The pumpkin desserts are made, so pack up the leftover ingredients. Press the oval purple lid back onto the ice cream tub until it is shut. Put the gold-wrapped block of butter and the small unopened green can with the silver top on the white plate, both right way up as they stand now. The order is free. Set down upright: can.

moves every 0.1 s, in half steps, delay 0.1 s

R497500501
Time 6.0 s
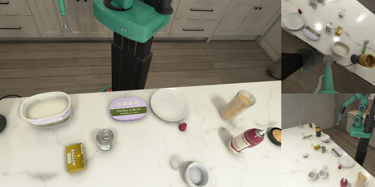C555 R446604385507592462433476430040e495498449

R497504501
R497516501e500516500
R497532501e502534501
R497546501e500544500
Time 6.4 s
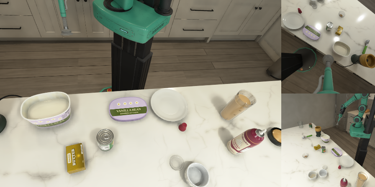C555 R446607385507592463433476430040e495499449

R497552501e495544496
R497552501e495542496
R497544501e498542499
R499540502e502542501
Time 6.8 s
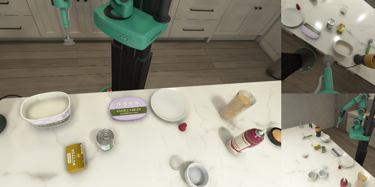C555 R446619385507592463433476430040e494510448

R499538502e502542501
R497540501e500542500
R497538501e502542501
R497528501e506542505
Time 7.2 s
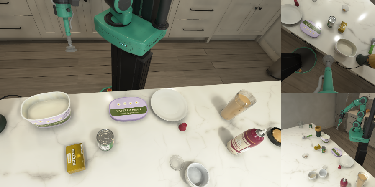C555 R446626385507592462433476430040e494517449

R498514499e506526505
hold
hold
hold
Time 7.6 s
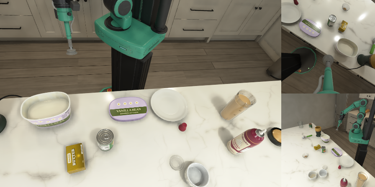C555 R446629385507592462433476430040e495523449

hold
R500504491504498497500
R501508479504494495500
R505518453500488500500
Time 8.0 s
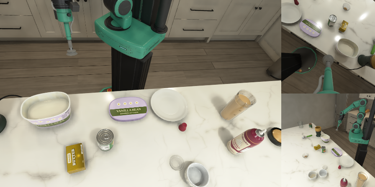C555 R447629383508593464434478428040e494522449

R507526430493486505500
R510532414485484513500
R514534407478484518500
R514536402482484520500
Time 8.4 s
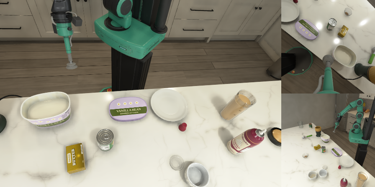C555 R449636365506590457445467423040e485523440

R514538398490482517500
R513538395496480513500
R513540395497478510500
R513538395497478507500
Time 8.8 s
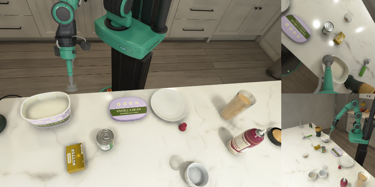C555 R453644345503589455459460418040e479526427

R513538395497478507500
R515540396497478507500
R515540396494478508500
R515542396493480510500
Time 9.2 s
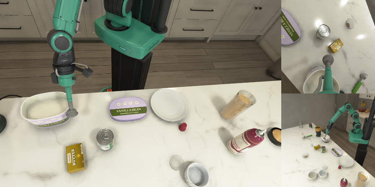C555 R457654320506589455477457413040e473537403

R515542400492480512500
R513542409495480511500
R510538423497484510500
R505530447501488507500
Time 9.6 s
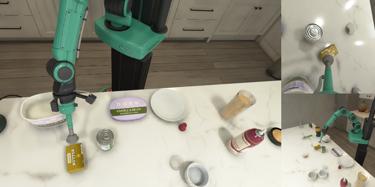C555 R459663302506589454491455411040e473547391

R502520472500492504500
R500508491
hold
hold
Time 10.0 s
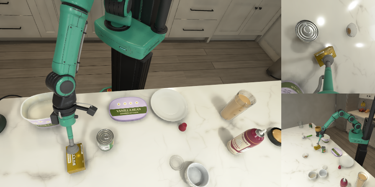C555 R460667296505589455496455411040e473553385

hold
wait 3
R500496504
hold
hold
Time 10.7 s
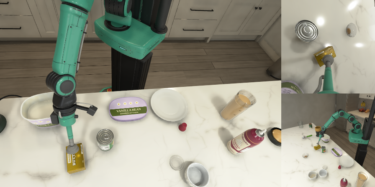C555 R460666296505589455496455411040e473553385

hold
R500504500507500499460
R502512496512498497500
R502524492522498495500
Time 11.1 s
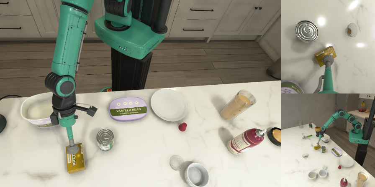C555 R460668295506591459496459409040e473555383

R500532491528498493500
R500534491521498497500
R501532494512500499500
R502524496504500500500
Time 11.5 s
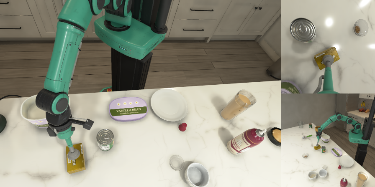C555 R461675293509596474496474404000e472566376

R501516498
R501508498
R501504503
hold
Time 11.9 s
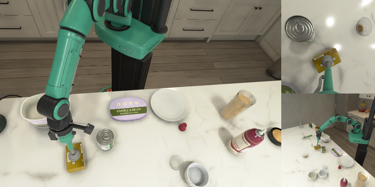C555 R461678293509596475496475403000e472569375

hold
hold
hold
R496500494
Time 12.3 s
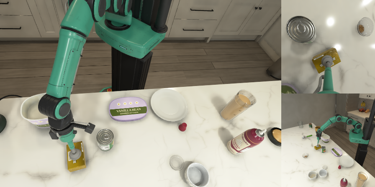C555 R461678293509596475496475403000e472570375

R495502491
R496502489
R497504492
hold
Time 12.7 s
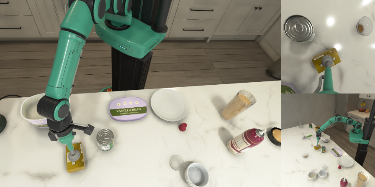C555 R461678292509596475496475403000e472571374

hold
R499490497
R499474497
R501450498
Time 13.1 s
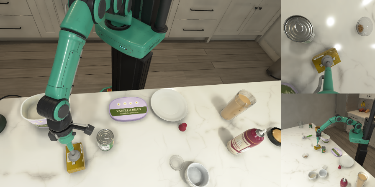C555 R461676292509596475496475403000e472570375

R506434501497502496500
R509442504
R507462503
R504484500
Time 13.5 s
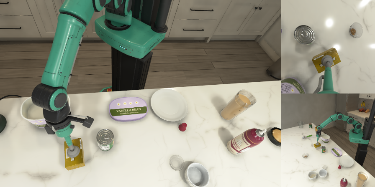C555 R462664293510596474495474404000e473562378

hold
hold
hold
hold
hold
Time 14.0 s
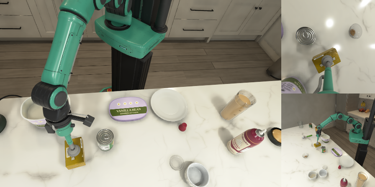C555 R463664293510596474495474403000e473562378

R500498500
R502498501
R502500501
R500500500498500499500
hold
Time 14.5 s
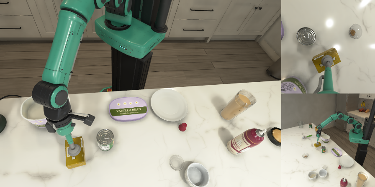C555 R463664294510596474495474403000e473561379

hold
R501488498
R504474500
R516452508498502499500
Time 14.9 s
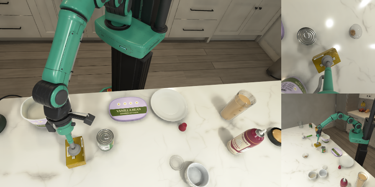C555 R463662294510596474495474404000e473559380

R533440520
R557440534497502496500
R575454547
R585470554499502497500
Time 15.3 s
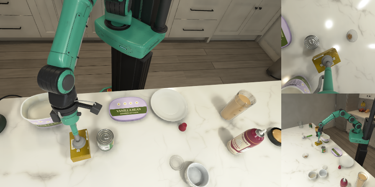C555 R472650300511595472493473404000e479547388

R589480556500502496500
R590492557500502496500
R591496555500502496500
R590502557502502496500
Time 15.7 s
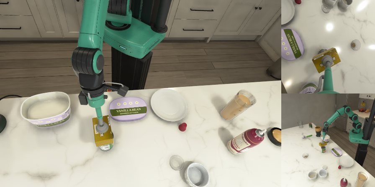C555 R492647313512595472491473404000e488538398

R590506557502502496500
R590510557500502496500
R592512558500502496500
R590514557502502496500
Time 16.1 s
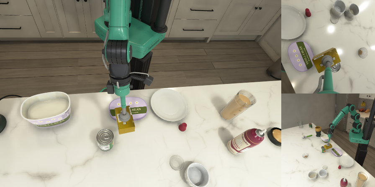C555 R509648324513595472489474404000e494534404

R589516554503502495500
R589518554503502495500
R591520555502502496500
R590522557502502496500
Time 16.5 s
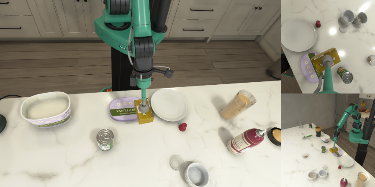C555 R531652338515595474487476404000e503533410

R590524557503502495500
R589526556
R589528554502502496500
R588530553504502497500
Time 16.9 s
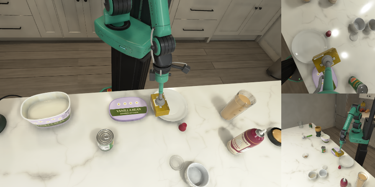C555 R550658351517596476485478404000e512534412

R588532553504502495500
R584536552504502495500
R575542547504502497500
R549548528
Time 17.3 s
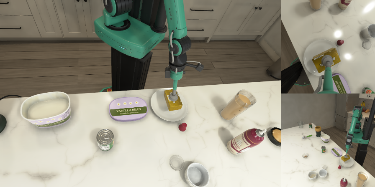C555 R566664362518596479483482403000e520537413

R520550510
R503538499
R500522496501500498530
R499510497
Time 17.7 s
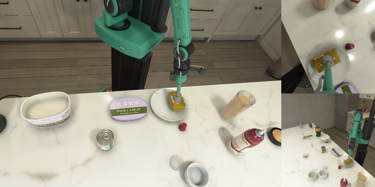C555 R573675366519596480483483403000e528544410

hold
hold
hold
hold
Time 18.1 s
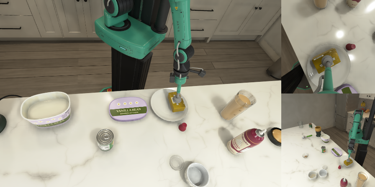C555 R573676366519596480483484403040e528544410

hold
hold
R498500499
hold
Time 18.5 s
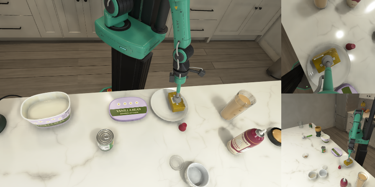C555 R573675366519596480483483403040e527544410

hold
R497498501
R496498503
hold
hold
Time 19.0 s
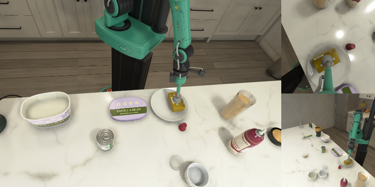C555 R573675366519596480483483403040e527543410

hold
R496488500
R492476498
R471462495497500501500
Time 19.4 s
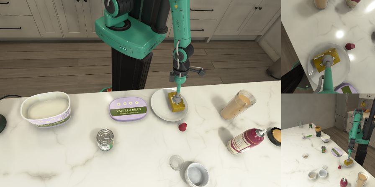C555 R572673366519596480483483403040e526542411

R444456493496502503500
R418460490496502503500
R400472485497500505500
R392482484498500508500
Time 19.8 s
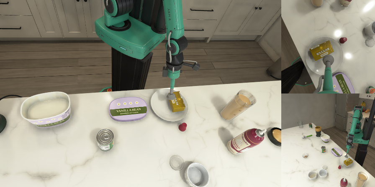C555 R559666364517596477482480404040e518536414

R392490484499502511500
R391496483501502512500
R391500483502502510500
R391506483504502511500
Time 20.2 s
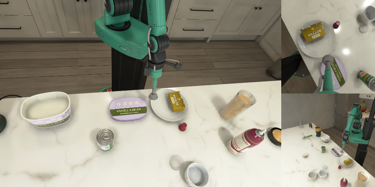C555 R533664360510597477483479404040e506532414

R394514485506500512500
R407526486508500511500
R425534490509500509500
R453532495507500508500
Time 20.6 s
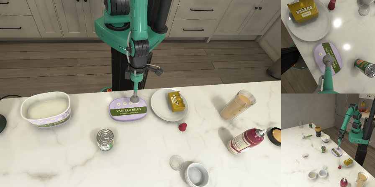C555 R516668357504598482484483403040e501533410

R479524497505500504500
R493514501
hold
hold
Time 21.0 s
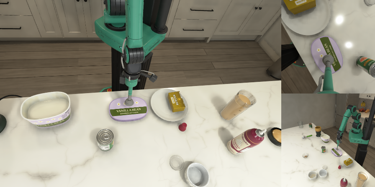C555 R511673356502599485484486402040e500536404

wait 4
R499498502
hold
hold
R500510500502502501460
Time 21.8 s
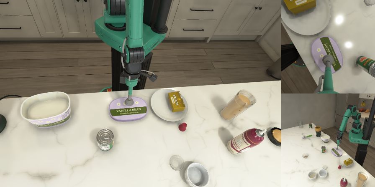C555 R511673356501599485484486402040e500536405

R501524498504502502500
R499540497505500503500
R498546495506500501500
R500538496
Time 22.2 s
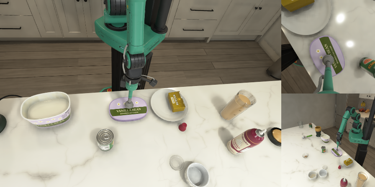C555 R512681355500599489484489402000e502542398

R499524497
R499510502
hold
R497506501
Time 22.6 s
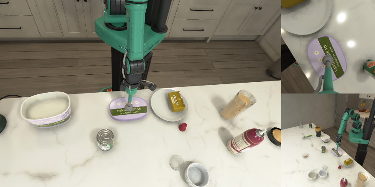C555 R512683355500599490484490402000e503544395

hold
R496502498
R498492499
R496476498498498499500
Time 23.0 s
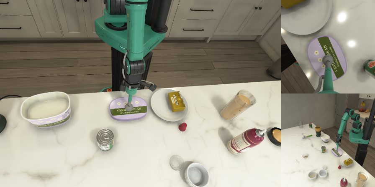C555 R512683355500600490484490402000e503544395

R490454497
R482440496500498500500
R480450495
R484468497502498501500
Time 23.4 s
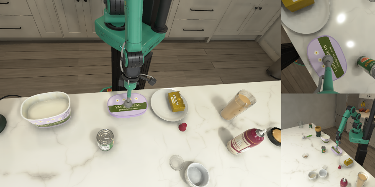C555 R509673354501599489485489402000e500539401

R490486497
R495496496
hold
hold
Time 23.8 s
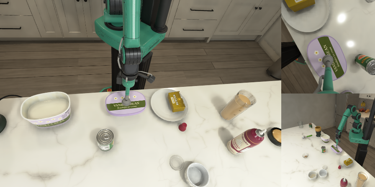C555 R508670354500599490486490402000e498537403

hold
hold
R499502497
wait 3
R495490497
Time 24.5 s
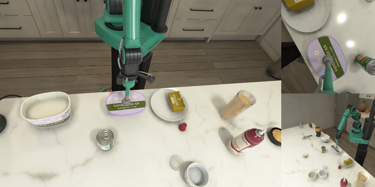C555 R508671354500599490486490402000e498537403

R488478497
R469464492500498500500
R448454488
R426452484502496501500
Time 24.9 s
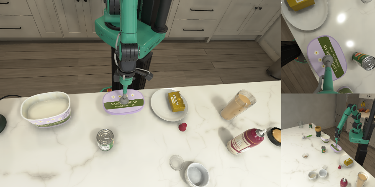C555 R503665353500599490487490401000e496534406

R410454483
R401460479501496503500
R399466478501496503500
R399470480501496503500
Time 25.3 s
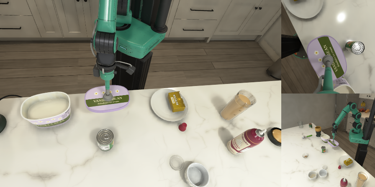C555 R481654349500600491490491401000e486531411

R399472480501496503500
R397476479501496503500
R395480478502496501500
R395484478502496501500
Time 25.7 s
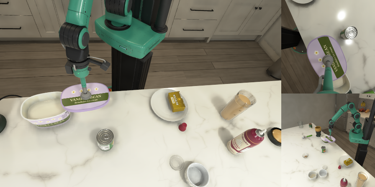C555 R462649345500600491493491401000e480531410

R394486480
R394492480501498503500
R396498481501496503500
R405508481500496500500
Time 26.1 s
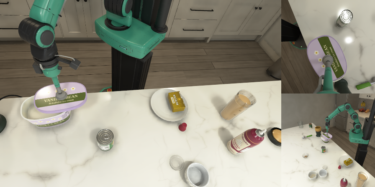C555 R440647341500600493495493400000e471535406

R421518484500496500500
R447524490
R474522494
R490514497
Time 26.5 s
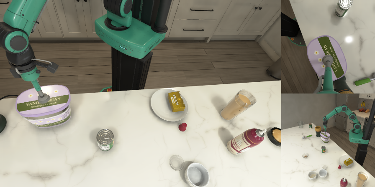C555 R426650339500600493497493400000e462542401

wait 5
R496500498
hold
hold
R496502500
hold
hold
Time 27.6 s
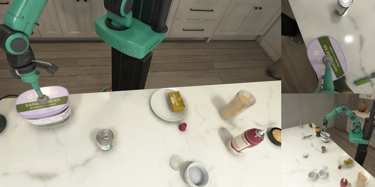C555 R425652339500600493497493400000e461543400

R496512500
R496524500
R497530501
R497528501
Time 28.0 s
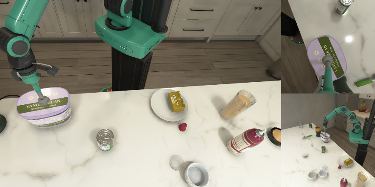C555 R425655339500600493497493400000e460544399

R497526501
R496522500
R496522498
R496526498
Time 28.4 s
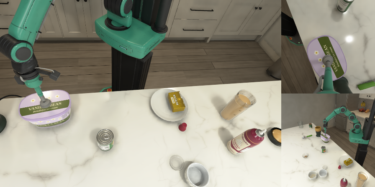C555 R425660339500600493497493400000e459547397

R498530499
R498538499500498500500
R498546499
R498552499
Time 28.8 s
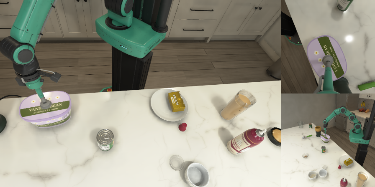C555 R425661339499600493497493400000e458548396

R497554501
hold
hold
hold
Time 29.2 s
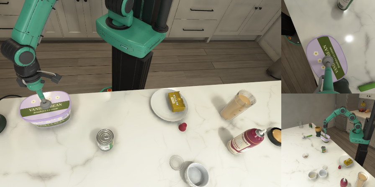C555 R425663339499600493497493400000e458549395

R499528502
R499514502
R499500502
R497488501
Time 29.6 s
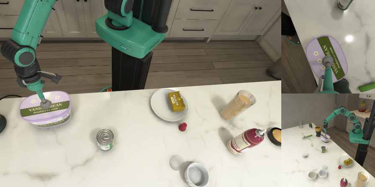C555 R425663339499600493497493400000e459548396

R497486501
R497486501
hold
hold
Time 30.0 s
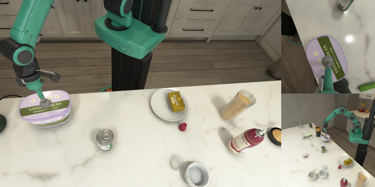C555 R425662339499600493498493400000e459547397

hold
hold
R496502498
R496506498
R498508499
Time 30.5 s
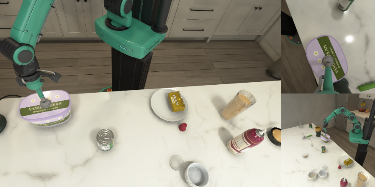C555 R425662339499600493498493400000e459547397

R498506499500500500530
R498504499
hold
hold
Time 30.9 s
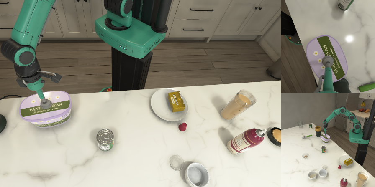C555 R425663339499600493498493400040e459548396

hold
hold
R500490504
R503476504497500501500
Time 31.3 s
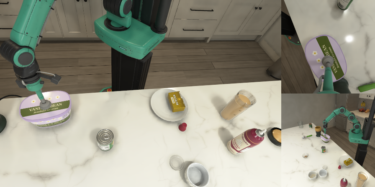C555 R424663338499600493498493400040e459547397

R520458496490502502500
R542446487484502506500
R572454475477500507500
R595472464471500506500
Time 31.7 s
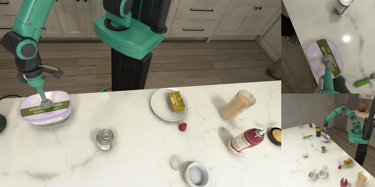C555 R429655336497599487497487401040e464541401

R602486458468500502500
R603490456467498500500
R602494458471498495500
R601498460480498490500
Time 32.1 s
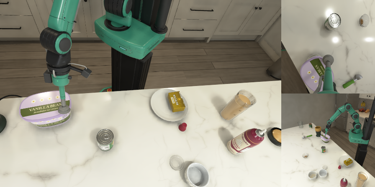C555 R453651326495593462499462407040e477534408

R602502458489496486500
R602506458494496484500
R594510461498496486500
R584514465502496487500
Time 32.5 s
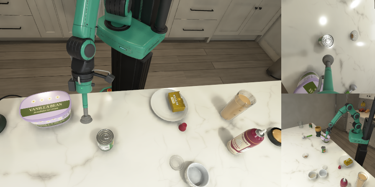C555 R476652317504590456497456410040e483536403

R558516477503498490500
R532514489503498495500
R512508497
R502500501499500497500
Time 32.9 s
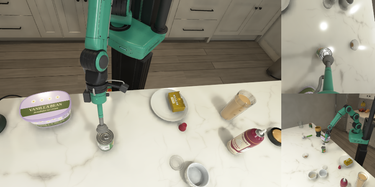C555 R486656313509590458496458409040e485539399

hold
hold
hold
hold
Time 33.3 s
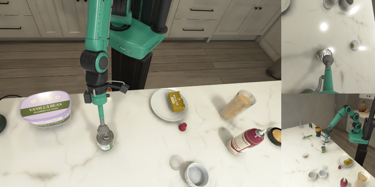C555 R487656313510590458495458409040e485539399

R500498504
R501496507
hold
hold
hold
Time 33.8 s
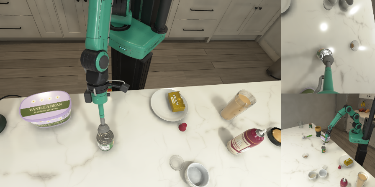C555 R487655313510590458495458409040e485539399

R500506500504500500460
R501514498512500499500
R503528495521498499500
R503538493525498499500
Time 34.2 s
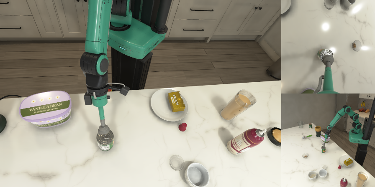C555 R487658313510592463495464407000e485540397

R502538492520498501500
R502532492
R504524497502500501500
R503516499
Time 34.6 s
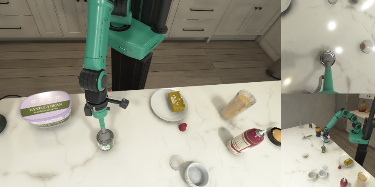C555 R488666310510596474496475403000e485548388

R501508503
hold
R499502502
hold
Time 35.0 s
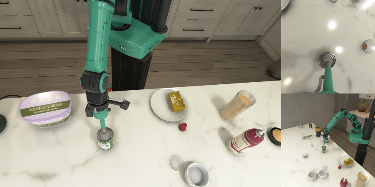C555 R488667311510596475496475403000e486549387

R499500493
R499492493
R498482495498500499500
R504464500
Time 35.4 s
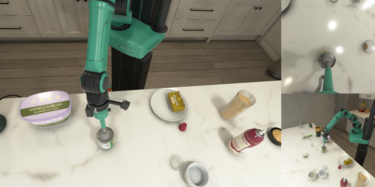C555 R488666311510596475496475403000e486549387

R513452506500500500500
R520448514
R526456519501500498500
R523470516
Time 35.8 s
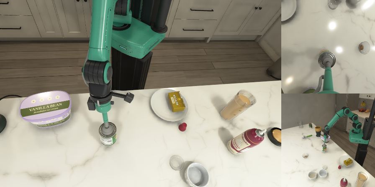C555 R492656314510597476496476403000e488543393

R516484508
hold
hold
hold
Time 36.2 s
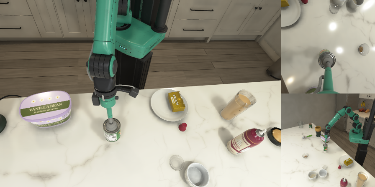C555 R494654315510597476496477403000e489541395

R500498500
hold
R507492503
R517486510
R537480524500500500500
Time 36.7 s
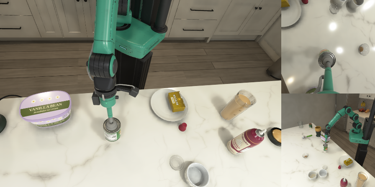C555 R495653316510597476496477403000e489540396

R554480539
R571484552502500501500
R581488559503500499500
R586492561503500499500
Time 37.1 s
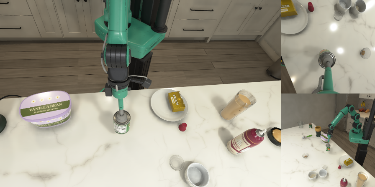C555 R506650324510597477496477403000e493536402

R585494563504500500500
R583498562
R583500562503500499500
R585504563502500501500
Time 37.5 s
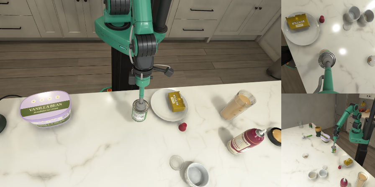C555 R524649338509597479496480402000e500532410

R585506563502500501500
R583512562502500501500
R581520559502500501500
R571536554
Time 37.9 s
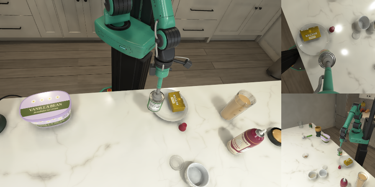C555 R545651354507598481496481402000e509532416

R559550544502500501500
R533554523
R510552507
R500536500
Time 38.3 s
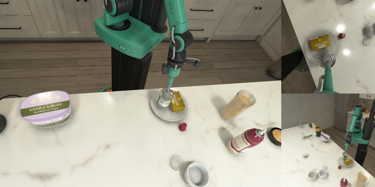C555 R555662362505598483497483402000e517537413

R496522498500500500530
R499508497
hold
hold
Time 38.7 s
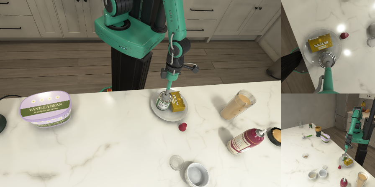C555 R555666362506598483497483402040e518538412

hold
hold
hold
hold
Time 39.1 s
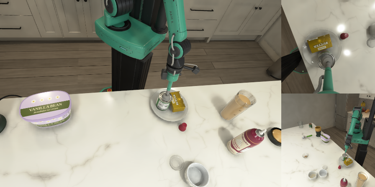C555 R556666362506598483497483402040e518538412

hold
R497488501
R497470501
R498442499497500496500
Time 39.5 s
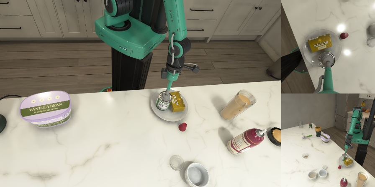C555 R556665362505598483497483402040e518537413

R502420496495498496500
R509414486488498488500
R518424477482498478500
R520436472477498474500e466474535
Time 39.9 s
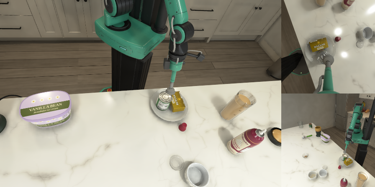C555 R557649360513596476496477403040e511531420

R521448470477500474500e474480527
R516462477482500478500e482490518
R510476485487498485500e488496512
Re495498506
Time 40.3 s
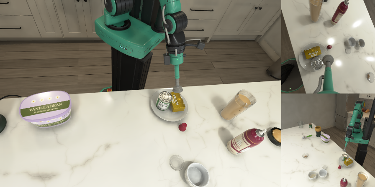C555 R562638354530588462492463407040e503526427

R498496499
hold
hold
hold
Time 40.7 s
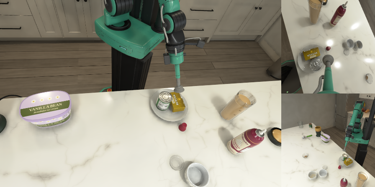C555 R562638354531587462492462408040e503526428

hold
hold
hold
hold
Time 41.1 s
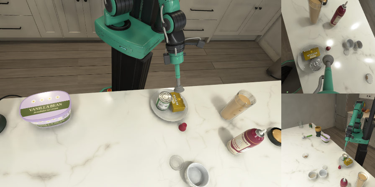C555 R562638354531587462492462408040e503526428

done
